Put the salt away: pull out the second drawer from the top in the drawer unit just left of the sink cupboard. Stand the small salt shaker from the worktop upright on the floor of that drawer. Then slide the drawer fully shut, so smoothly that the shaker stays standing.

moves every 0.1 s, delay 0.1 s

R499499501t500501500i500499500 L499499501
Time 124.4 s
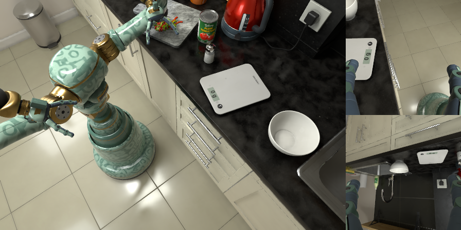C562 R428625318576565507486506599083t500451596i500549597e352641301 L486627392531558425406509469083t500550596i500451597e477655459

R500506499499498499500t500509500i500488500
R503516496498495497500t500512500
R506529492496492495500t500511499i500490499
R509540490494489493500t500508499i500490499
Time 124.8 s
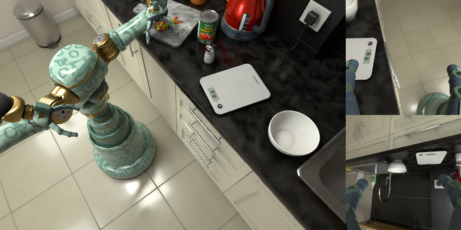C562 R429630317577563509481509598067t500461597i500538597e352644299 L486627392531558425406509469083t500550596i500451597e477655459

R512547490493486491500t500506500i500489500
R514550492492485491500t500505500i500488500
R515551495491486492500t500505500i500489500
R517550497491486492500t500506500i500495500
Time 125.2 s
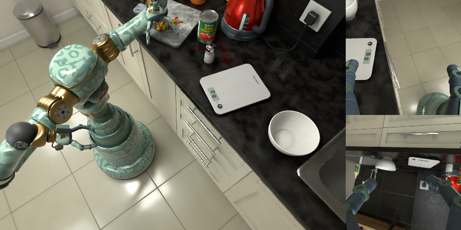C562 R435651313582554519464522591046t500468596i500526597e357667289 L486627392531558425406509469083t500550596i500451597e477655459

R519549499490486493500t500507500i500496500e512553500
R520548501489487493500t500508500e507543506
R521547503488487493500t500502500i500493499
R523547506488487494500t500512497i500479493
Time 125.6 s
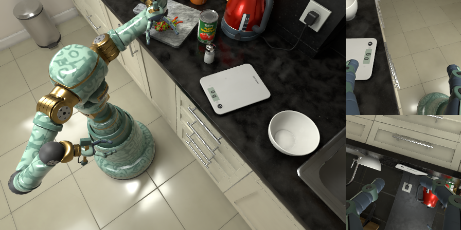C562 R444672313583548529450539577033t500477596i500521597e362691289 L486627392531558425406509469083t500550596i500451597e476654459

R525546508487488495500t500506499i500493498
R526544510486488495500t500501501i500506502
R527542513486488495500
R528541514486489495500t500497501i500508502e523521503
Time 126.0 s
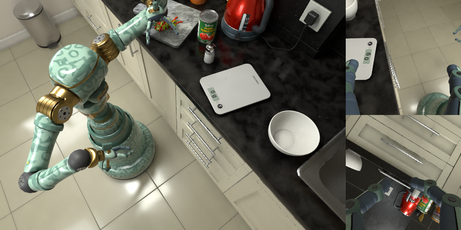C562 R455691317581547535442557558022t500482596i500514596e364699291 L486627392531558425406509469083t500550596i500451597e476654459

R529540516486489496500e530528506
R531539518485489497500
R532538520485489497500
R532536522485490497500
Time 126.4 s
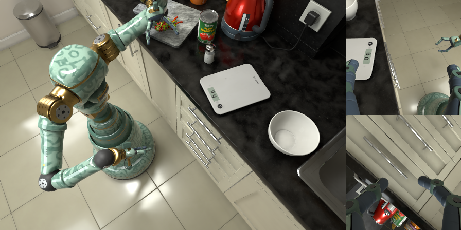C562 R470711326578550538438572531029t500480597i500520597e379712295 L486627392531558425406509469083t500550596i500451597e477655459

R532535523484490497500
R533534523484490497500
R534533523484490497500
R534532524484491498500
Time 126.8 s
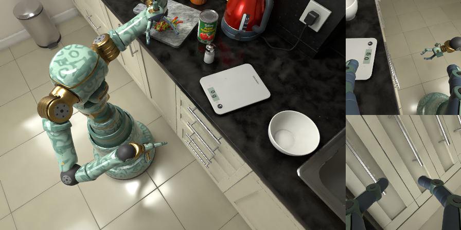C562 R482724335575554538439579507029t500480597i500520597e390719301 L486627392531558425406509469083t500550596i500451597e476655459

R535532525484491498500
R535531525484491498500
R534529524485492498500
R532526523485492498500
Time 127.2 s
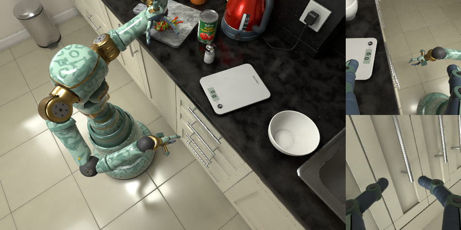C562 R498738346572560535443580480029t500480597i500520597e405723310 L486627392531558425406509469083t500550596i500451597e476655459

R526521519487493498500
R518515514491496499500
R510508508495498499500
hold
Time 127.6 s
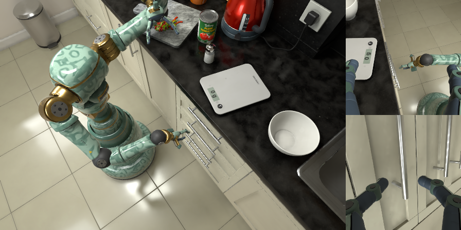C562 R508747354571563530448577462029t500480597i500520597e418723320 L486627392531558425406509469083t500550596i500451597e476655459

R499499500500500500500
hold
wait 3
R498498499
hold
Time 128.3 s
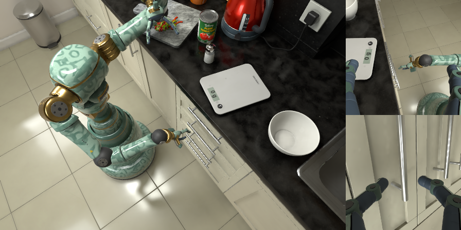C562 R508747354571563530448577462029t500480597i500520597e418723320 L486627392531558425406509469083t500550596i500451597e476655459

hold
R500500500
R505504503
R512510505
R519517508
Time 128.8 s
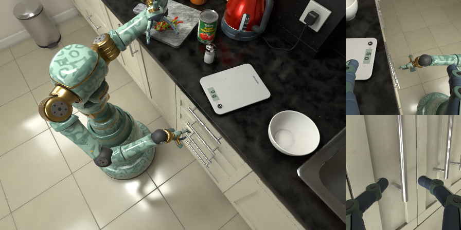C562 R509748354571563530448577462029t500480597i500520597e419723320 L486627392531558425406509469083t500550596i500451597e476655459

R524521510
R522519509
R517515507t500505500i500495500
R512511505
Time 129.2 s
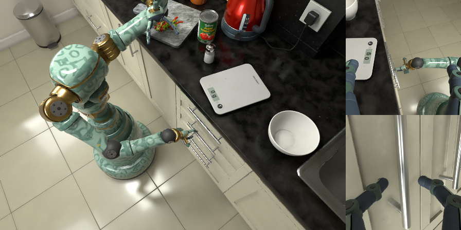C562 R518756358571563530448577462029t500480597i500520597e427721329 L486627392531558425406509469083t500550596i500451597e476655459

R508508503t500505500i500495500
R504503501t500505500i500495500
Rt500505500i500495500
Rt500505500i500495500
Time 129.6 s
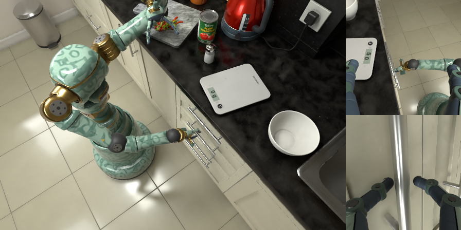C562 R523760360571563530448577462017t500486597i500514597e431719334 L486627392531558425406509469083t500550596i500451597e476654459

Rt500505500i500495500
Rt500505500i500495500
Rt500505500i500494500
Rt500505500i500494500
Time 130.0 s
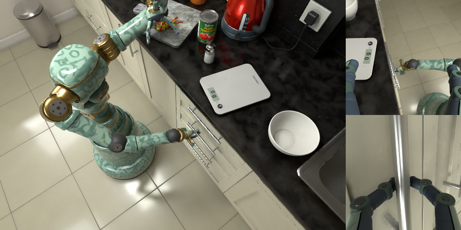C562 R523760360571563530448577462005t500492597i500508597e431719334 L486627392531558425406509469083t500550596i500451597e476654459

Rt500501499
Rt500508495i500490494
R498499500t500518488i500477482
Rt500526480i500469469
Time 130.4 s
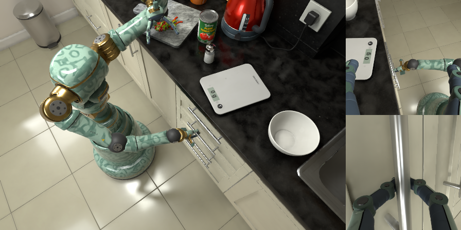C562 R523760360571563530448577462000t500494596i500503597e431719334 L486627392531558425406509469083t500550596i500451597e476654459

Ri500471469
Ri500471471
R495498498
R491498495t500523481
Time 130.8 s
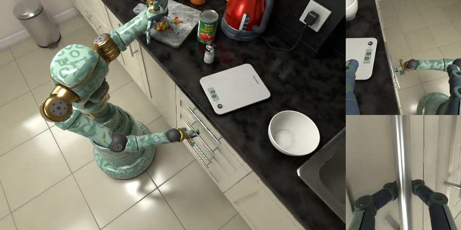C562 R523760360571563530448577462000t500497595i500501594e431719335 L486627392531558425406509469083t500550596i500451597e476654459

R485498491
R479498487
R473498483
R467498479
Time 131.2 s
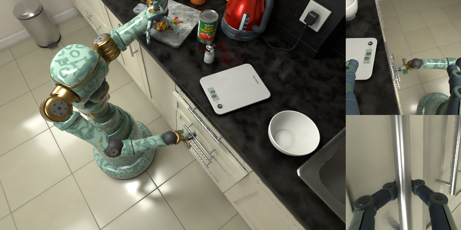C562 R517760356571563530448576462000t500497595i500501595e427721330 L486627392531558425406509469083t500550596i500451597e476654459

R462498475i500470470
R459498473
R458498472
R458498472
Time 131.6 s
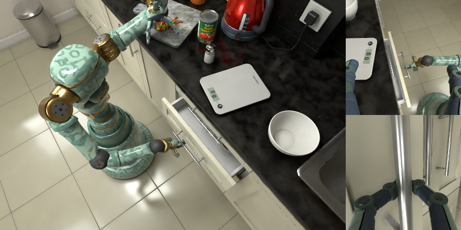C562 R503760346571563530448576462000t500497595i500501595e413725318 L486627392531558425406509469083t500550596i500451597e476654459

R458498473
R458498472
R458498472
R458498472
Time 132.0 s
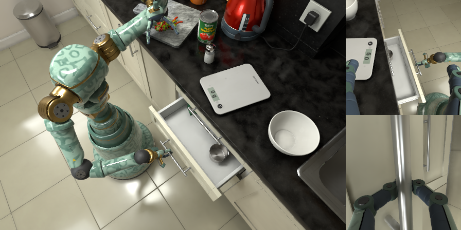C562 R486760334571563530448576462000t500497595i500501595e397724307 L486627392531558425406509469083t500550596i500451597e476655459

R459498474
R462498476
R469498480
R476498484
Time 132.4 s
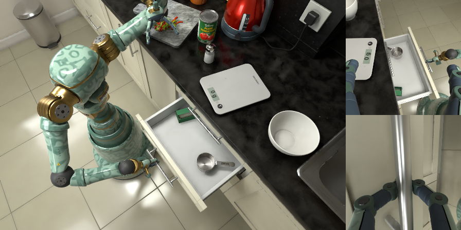C562 R471760323571563530448576462000t500497595i500501595e382717299 L486627392531558425406509469083t500550596i500451597e476655459

R482498489
R486498492
R491498494
hold
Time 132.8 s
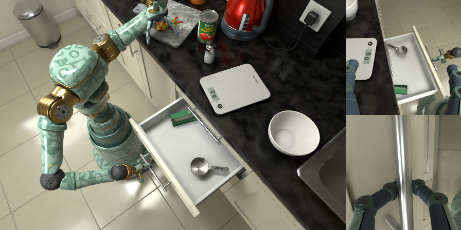C562 R465760318571563530448577462000t500497595i500502595e375712295 L486627392531558425406509469083t500550596i500451597e476655459

hold
hold
Le498499503
Le492493510
Le488491515
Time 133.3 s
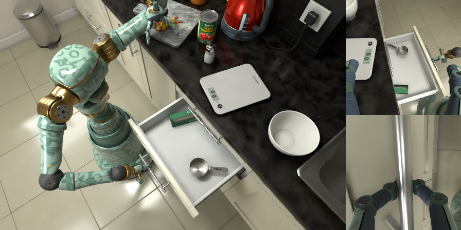C562 R464760317571563530448577462000t500497595i500502595e375711295 L486627392531558425405509469083t500550596i500451597e476654459

Rt500520483i500470469 Le487490515
R498499500t500520484 Le487490513
Ri500469468 Le487490512
Ri500469467 Le488491510
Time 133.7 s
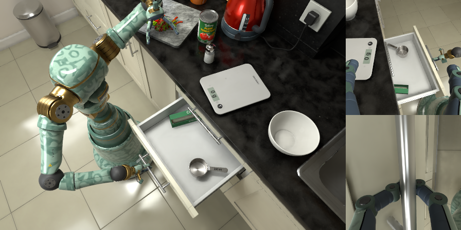C562 R464760317571563530448577462000t500500593i500502596e375711295 L486627392531558425406509469083t500550596i500451597e470650465

Ri500468466 Le488491509
Le488490508
Le488490507
hold
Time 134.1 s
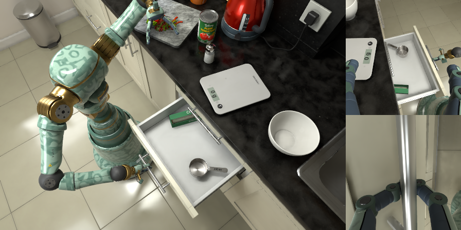C562 R464759317571563530448577462000t500501593i500503596e375711295 L486627392531558425406509469083t500550596i500451597e465646469

hold
hold
L505504505501497501500t500495500i500507500
L512510512502493503500t500488500i500512500
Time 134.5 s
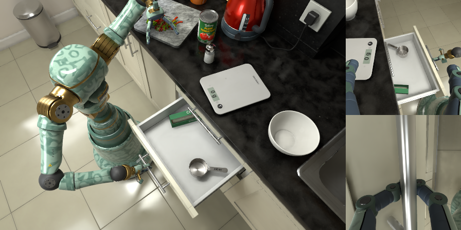C562 R464759317571563530448577462000t500501593i500503596e375711295 L486627392531558425405509469083t500550596i500451597e463644470

L520516519504489504500t500488500i500511500
L525520523505487505500t500495501i500505501
L528522525505485506500t500488501i500521500
L530523526505484506500t500501499i500502499
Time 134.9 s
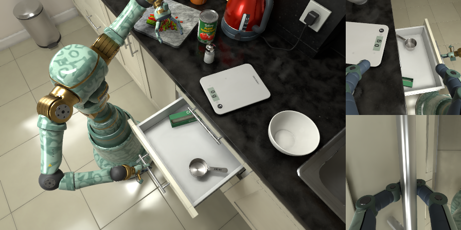C562 R464759317571563530448577462000t500501593i500503596e375711295 L494634400537564432411505456065t500538597i500462597e463648473

L530523527506484506500t500502499i500498499
L530523527506484506500t500503499i500492499
L530523527505484506500
L530523526505484506500
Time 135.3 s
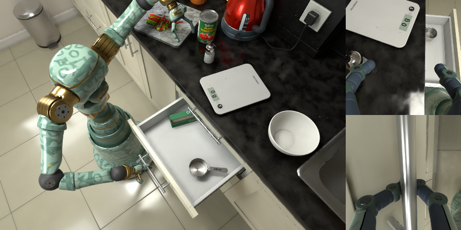C562 R464759317571563530448577462000t500501593i500503596e375711295 L507644412545572448423502436060t500537597i500466597e463654476

L528522525505485506500
L525520523505487506500
L519515517504490504500
L512509511503493502500
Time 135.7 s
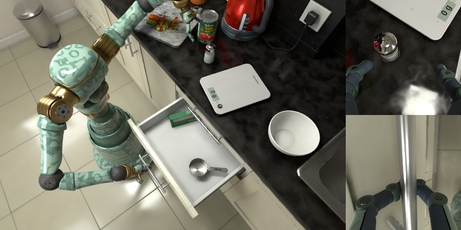C562 R464759317571563530448577462000t500501593i500503596e375711295 L520654423547580463439500421060t500536597i500465597e463657476

L505504505501496501500
hold
L499499500500500500500
hold
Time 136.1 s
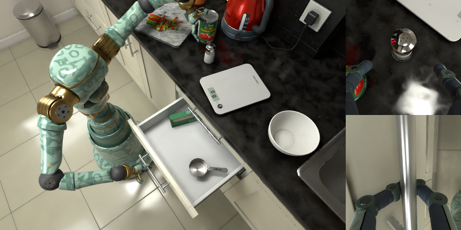C562 R464759317571563530448577462000t500501593i500503596e375711295 L523657427548582468444500417060t500536597i500464597e464657476

L499500499
L502507497
L506516495
L510525493
L513530491
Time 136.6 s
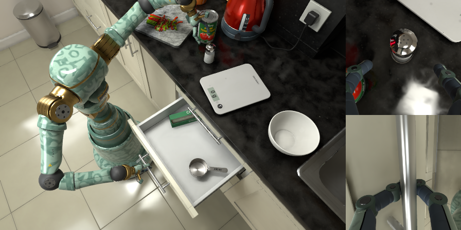C562 R464760317571563530448577462000t500501593i500503596e375711295 L525661425548582468444500417060t500536597i500464597e464658476

L512526490
L509519492t500493500i500506500
L506513494t500487500i500512500
L504509495i500512500
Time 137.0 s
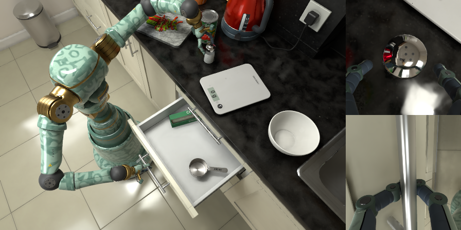C562 R464760317571563530448577462000t500501593i500503596e375711295 L531672422548582468444500417058t500534597i500466597e466661475

L502505497i500512500
Lt500506500i500501500
Lt500496499i500518496
Lt500481495i500532487
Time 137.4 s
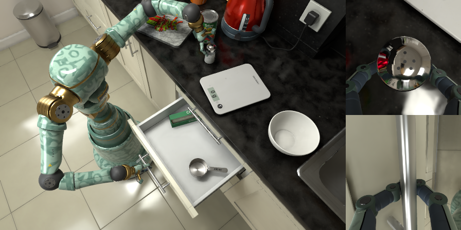C562 R464760317571563530448577462000t500501593i500503596e375711295 L532674421548582468444500417042t500528597i500475597e467661474

Lt500472490i500539478
Lt500471489i500536479
Lt500467486i500539475
L499498500t500468486
L499492500t500469487e501494497
L499485500i500540475e501491496
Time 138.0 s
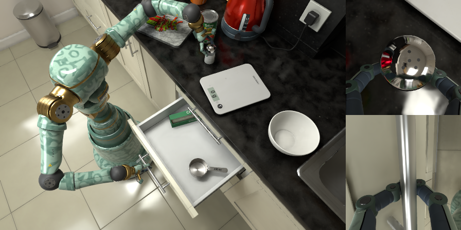C562 R464760317571563530448577462000t500501593i500503596e375711295 L532675421548582468444500417036t500526596i500479596e467661474

L498483500
L498486500
L498492500
L498496500
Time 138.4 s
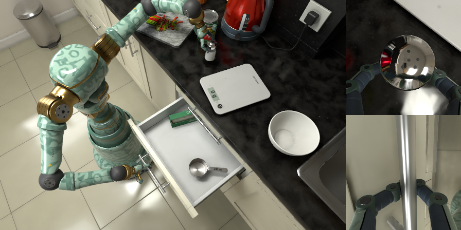C562 R464760317571563530448577462000t500501593i500503596e375711295 L532669421548582468444500417036t500526596i500479596e467658473

hold
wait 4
L498498500
hold
hold
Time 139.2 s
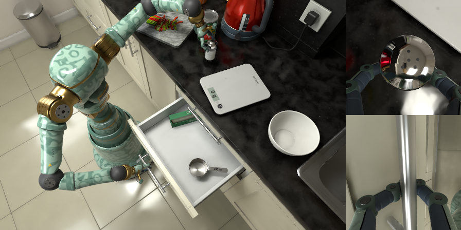C562 R464760317571563530448577462000t500501593i500503596e375711295 L532668421548582468444500417036t500526596i500479596e467658473

hold
L490499491500498500500
L481498482500496500500
L472496473500493500500
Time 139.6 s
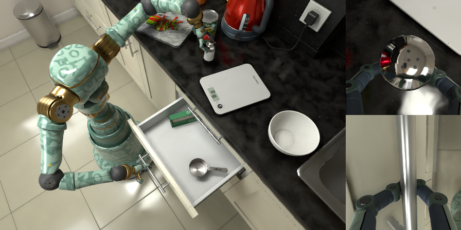C562 R464760317571563530448577462000t500501593i500503596e375711295 L530668418548582469446500416036t500526596i500479596e467658473

L465496466500491500500
L461496461500491500500e505483485
L460496460500490500500e506478480
L460496460500490500500e507476475
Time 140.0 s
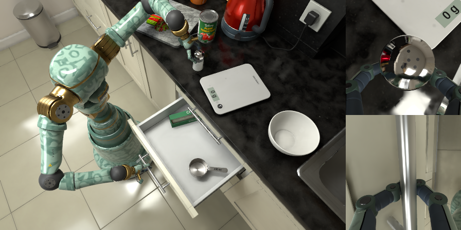C562 R464760317571563530448577462000t500501593i500503596e375711295 L516667403552582475456500410036t500526596i500479596e469653469

L460496460500490500500
L460496460500490500500
L461498460500490500500
L465504459500490500500
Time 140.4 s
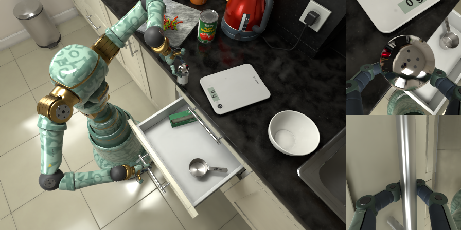C562 R464760317571563530448577462000t500501593i500503596e375711295 L500666386555582483470501405036t500526596i500479596e472643457

L470512457500490500500e502479449
L480523457499491500500e503488448
L490532460499493500500e505499450
L500539465500494501500
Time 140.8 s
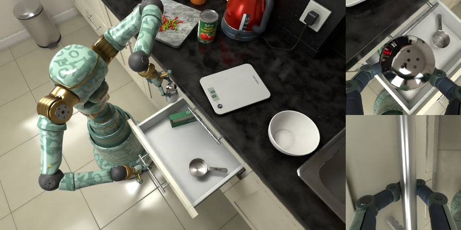C562 R464760317571563530448577462000t500501593i500503596e375711295 L490673367557582491483500401036t500526596i500479596e474634436

L507542469500495500500
L510544471499496500500
L511544472499496500500
L511544472500496500500
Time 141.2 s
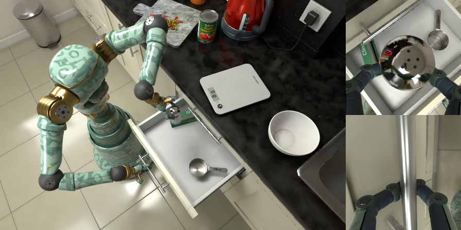C562 R464760317571563530448577462000t500501593i500503596e375711295 L494691353557582495491500400036t500526596i500479596e478640418

L511544472500496500500
L511545473500497500500
L510545474500497499500
L508547478500497499500
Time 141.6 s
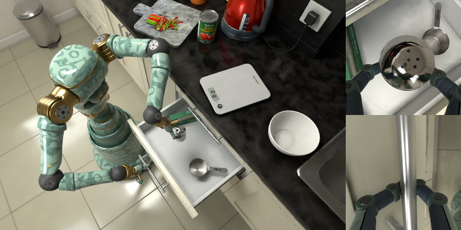C562 R464760317571563530448577462000t500501593i500503596e375711295 L500714340557582499497501400036t500526596i500479596e479656400

L507549482500497500500
L505551487
L503552492499499500500e491536481
L501549497
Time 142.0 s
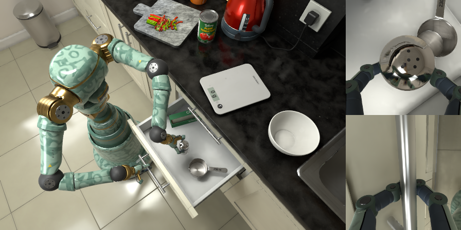C562 R464760317571563530448577462000t500501593i500503596e375711295 L503733333557582500500501400036t500526596i500479596e477668392

L500543500
L499532501
L499521502
L499513501
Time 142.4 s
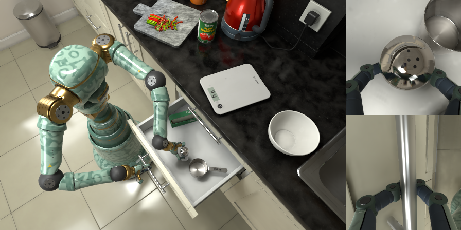C562 R464760317571563530448577462000t500501593i500503596e375711295 L503750333557582500500500400036t500526596i500479596e474681387

L500509502
L500504502
hold
hold
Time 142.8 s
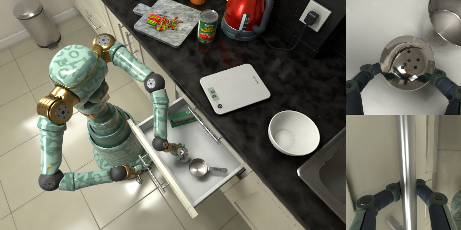C562 R464760317571563530448577462000t500501593i500503596e375711295 L503753333557582500500500400036t500526596i500479596e473684386

Lt500483496i500524492
Lt500501500i500501500
Lt500502500i500498500
Lt500504500i500497500
Lt500509500i500489500
Lt500509500i500488500
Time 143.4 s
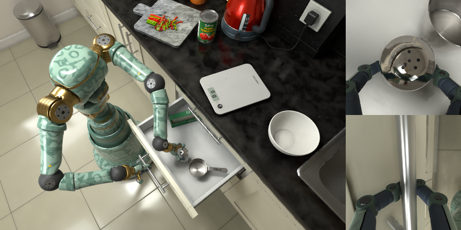C562 R464760317571563530448577462000t500501593i500503596e375711295 L503753333557582500500500400044t500530596i500475597e473684386

Lt500503500i500492500
hold
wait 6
L496494501
L491484502
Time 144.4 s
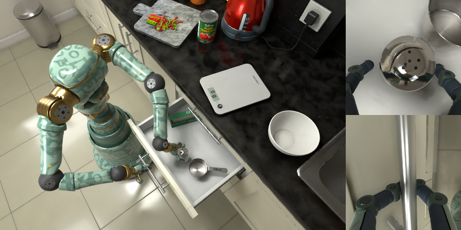C562 R464760317571563530448577462000t500501593i500503596e375711295 L503753333557582500500500400058t500535596i500466597e473684386

L486471503
L481460505500501499500
L479453510500503499500t500510500i500488500
L480450516500505498500t500515500i500485500
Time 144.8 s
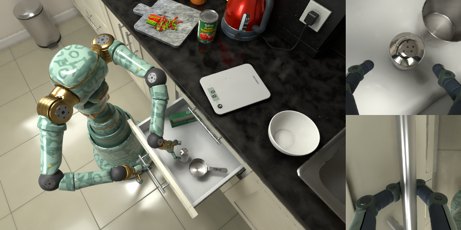C562 R464760317571563530448577462000t500501593i500503596e375711295 L498742333558582500499500400058t500535596i500466597e476675388

L483450522500507497500
L485452527499509497500t500506500
L486454528499510497500
L487456528500510497500
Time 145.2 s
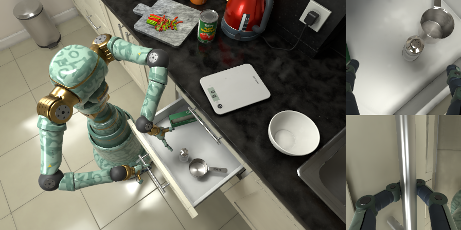C562 R464760317571563530448577462000t500501593i500503596e375711295 L490722341560579493489500401083t500550596i500451597e479658398

Rt500519485 L489462524500508497500
L492473517500506498500
L495484510500504499500
L498493505
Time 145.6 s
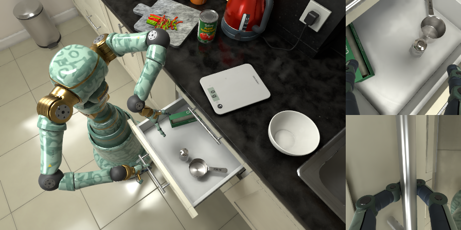C562 R464760317571563530448577462000t500501593i500503596e375711295 L485706351562577486477500403083t500550596i500451597e480647410

hold
hold
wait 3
L500500502
hold
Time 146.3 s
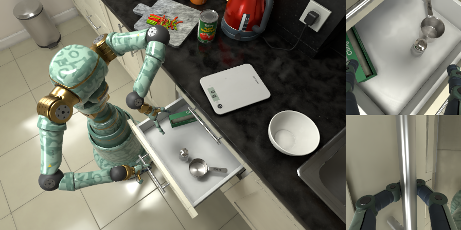C562 R464760317571563530448577462000t500501593i500503596e375711295 L485704352562577485476500403083t500550596i500451597e479646412

hold
hold
R504499504
R509499507
R517499513
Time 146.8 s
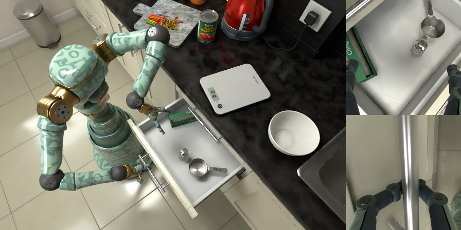C562 R465760318571563530448577462000t500501592i500503596e375711295 L485704352562577485476500403083t500550596i500451597e480646412

R524499518
R532498523e530517511
R537497527 L500499502
R538497528
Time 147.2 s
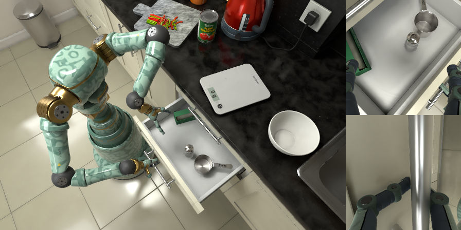C562 R475760325571563530448577462000t500502592i500504596e383717299 L485705352562577485476500403083t500550596i500451597e480646412

R538498527
R537498527t500515488i500469471
R537498527t500509494i500477483
R538497528t500501498i500487492
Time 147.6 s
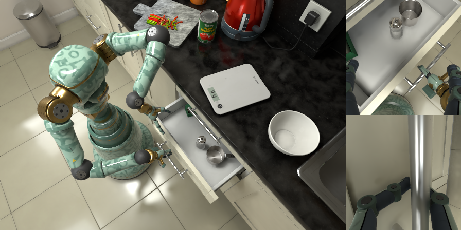C562 R491760336571563530448577462000t500502592i500504597e397724307 L485704352562577485476500403083t500550596i500451597e480646412

R538497528t500495501i500496498
R538498528i500496498
R537498527
R536498526
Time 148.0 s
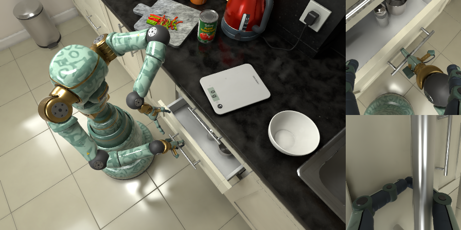C562 R506760348571563530448577462000t500498592i500506597e413725318 L485704352562577485476500403083t500550596i500451597e479646412

R533498525t500503499i500488495
R527498521t500513492i500475482
R521498517t500520483i500468467
R514497512t500513490i500474478
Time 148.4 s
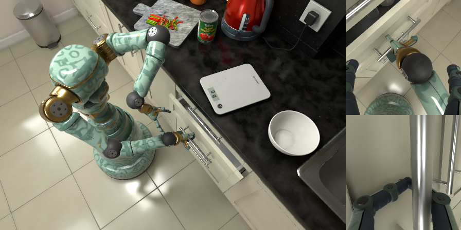C562 R519760357571563530448577462000t500500591i500504596e426722329 L485704352562577485476500403083t500550596i500451597e479646412

R509497508t500505497i500483490
R507498506t500497501i500495498
R505498506t500495502i500498500
Rt500495502
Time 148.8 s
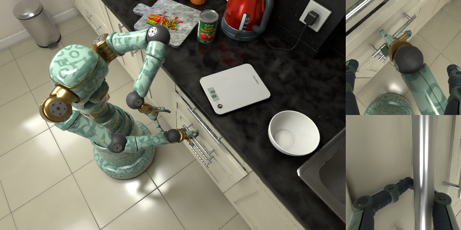C562 R523760360571563530448577462000t500498592i500505596e432719335 L485704352562577485476500403083t500550596i500451597e479646412

R500498502t500497501
Rt500508495i500482489
Rt500519487i500471474
Rt500520484i500469468
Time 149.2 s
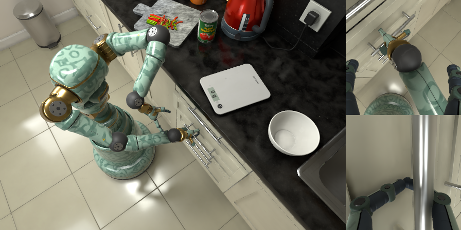C562 R524760361571563530448577462000t500498591i500503595e432718335 L485704352562577485476500403083t500550596i500451597e479646412

Rt500512492i500476481
R499497501t500504498i500485492
R502498503t500496502i500497500
R505498505t500495502i500499500
R507497507i500498500
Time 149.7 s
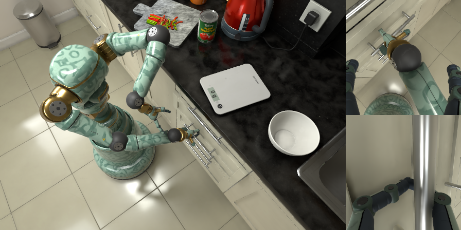C562 R524760361571563530448577462000t500498592i500505596e433717337 L485704352562577485476500403083t500550596i500451597e479646412

R507498507t500502499i500491496
R506498506t500513492i500476483
R505498505t500520484i500469468
R502497503t500513491i500476480
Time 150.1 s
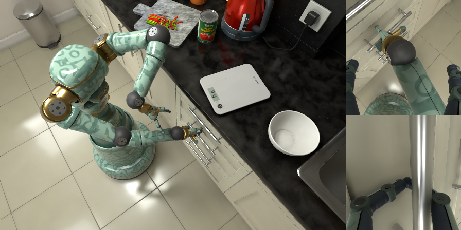C562 R528760363571563530448577462000t500498591i500503596e437715341 L485704352562577485476500403083t500550596i500451597e479646412

Rt500505497i500485491
Rt500496501i500496499
Rt500494503i500499501
Rt500495502
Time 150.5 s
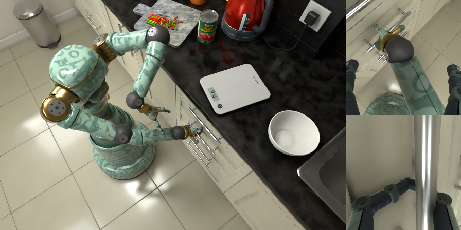C562 R528760364571563530448577462000t500498591i500505596e438714342 L485704352562577485476500403083t500550596i500451597e479646412

Rt500502499i500489495
Rt500515491i500475481
Rt500521484i500468467
Rt500516488i500472474
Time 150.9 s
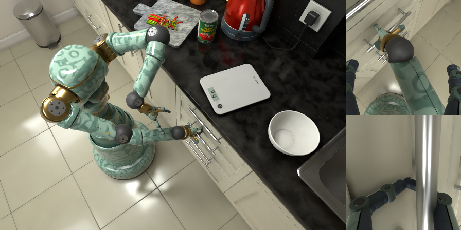C562 R528760364571563530448577462000t500499591i500504595e438714342 L485704352562577485476500403083t500550596i500451597e479646412

Rt500508495i500479486
Rt500500499i500489495
Rt500494503i500499501
Ri500499501
Rt500496502
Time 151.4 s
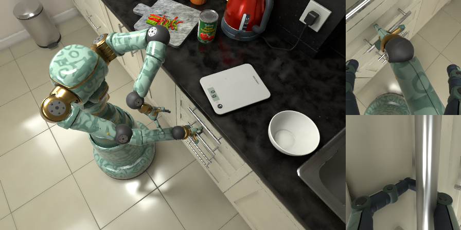C562 R528760364571563530448577462000t500499591i500505595e438714342 L485704352562577485476500403083t500550596i500451597e479646412

Rt500507496i500483491
Rt500518488i500471476
Rt500520484i500468468
Rt500513491i500473478
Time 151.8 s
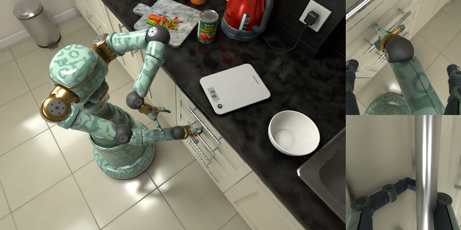C562 R528760364571563530448577462000t500500590i500504595e438714342 L485704352562577485476500403083t500550596i500451597e479646412

Rt500506496i500481488
Rt500498501i500492497
Rt500494503i500499501
hold
Ri500497500
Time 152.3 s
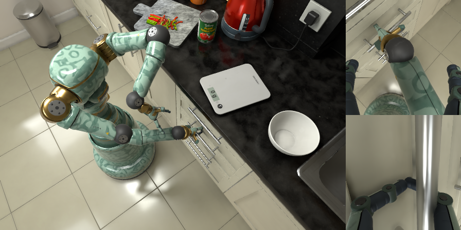C562 R528760364571563530448577462000t500497592i500506596e438713342 L485704352562577485476500403083t500550596i500451597e479646412

Rt500506497i500486493
Rt500516490i500473479
Rt500521484i500468468
Rt500513491i500474479
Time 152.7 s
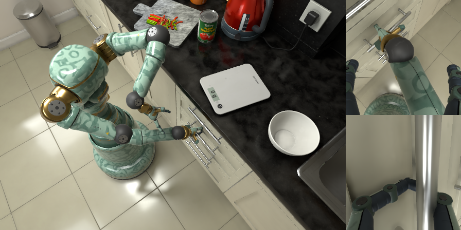C562 R528760364571563530448577462000t500501590i500504595e438713342 L485704352562577485476500403083t500550596i500451597e479646412

Rt500504497i500483490
R498498502t500501498i500487493
R496498500t500491502i500498499
R493498497t500479504i500514503
R490498495t500475504i500522504
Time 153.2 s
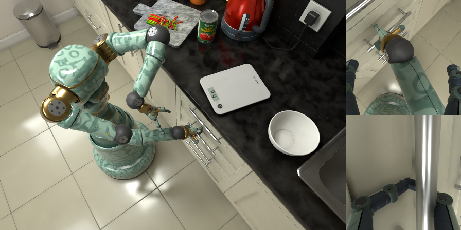C562 R528760364571563530448577462000t500498591i500505595e437714342 L485704352562577485476500403083t500550596i500451597e479646412

R488498494i500521503
R488498494t500492501i500511500
R489498495i500503499
R490496496t500501501i500499499
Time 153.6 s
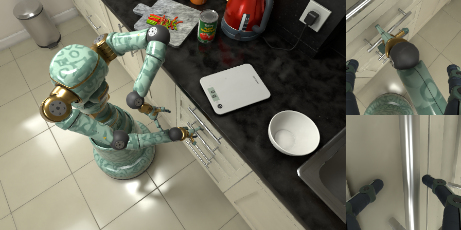C562 R524760361571563530448577462039t500474595i500525599e433718336 L485704352562577485476500403083t500550596i500451597e479646412

R489492496
R485488495t500502501
R479484492t500490500i500510499
R471481488t500479500i500522499
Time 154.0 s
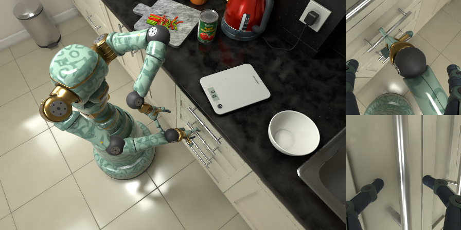C562 R520757359571563530448577462037t500476596i500524598e428720331 L485704352562577485476500403083t500550596i500451597e479646412

R465481484t500477500i500524499
R464485482t500485500i500516499
R468488483
R476492488
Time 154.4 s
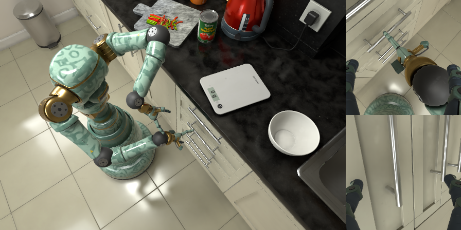C562 R507750352571563530448577462083t500452596i500547597e416724319 L485704352562577485476500403083t500550596i500451597e479646412

R485495493
hold
hold
hold
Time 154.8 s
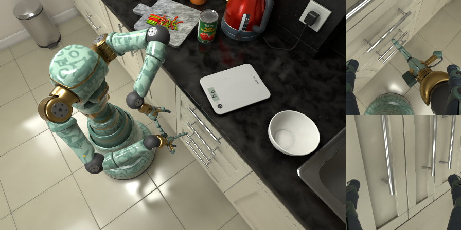C562 R500748348571563530448577462083t500450596i500549597e410724314 L485704352562577485476500403083t500550596i500451597e479646412

hold
hold
hold
R500499501
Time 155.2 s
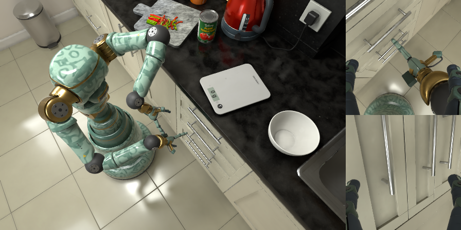C562 R500748348571563530448577462083t500451596i500549597e410724314 L485704352562577485476500403083t500550596i500451597e480646412

hold
hold
hold
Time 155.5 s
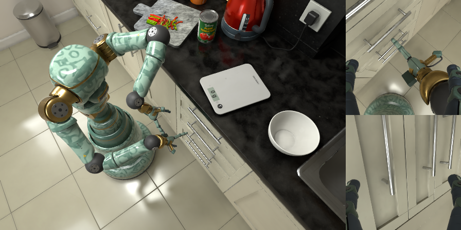C562 R500748348571563530448577462083t500451596i500549597e410724314 L485704352562577485476500403083t500550596i500451597e480646412

hold
R499499501
done
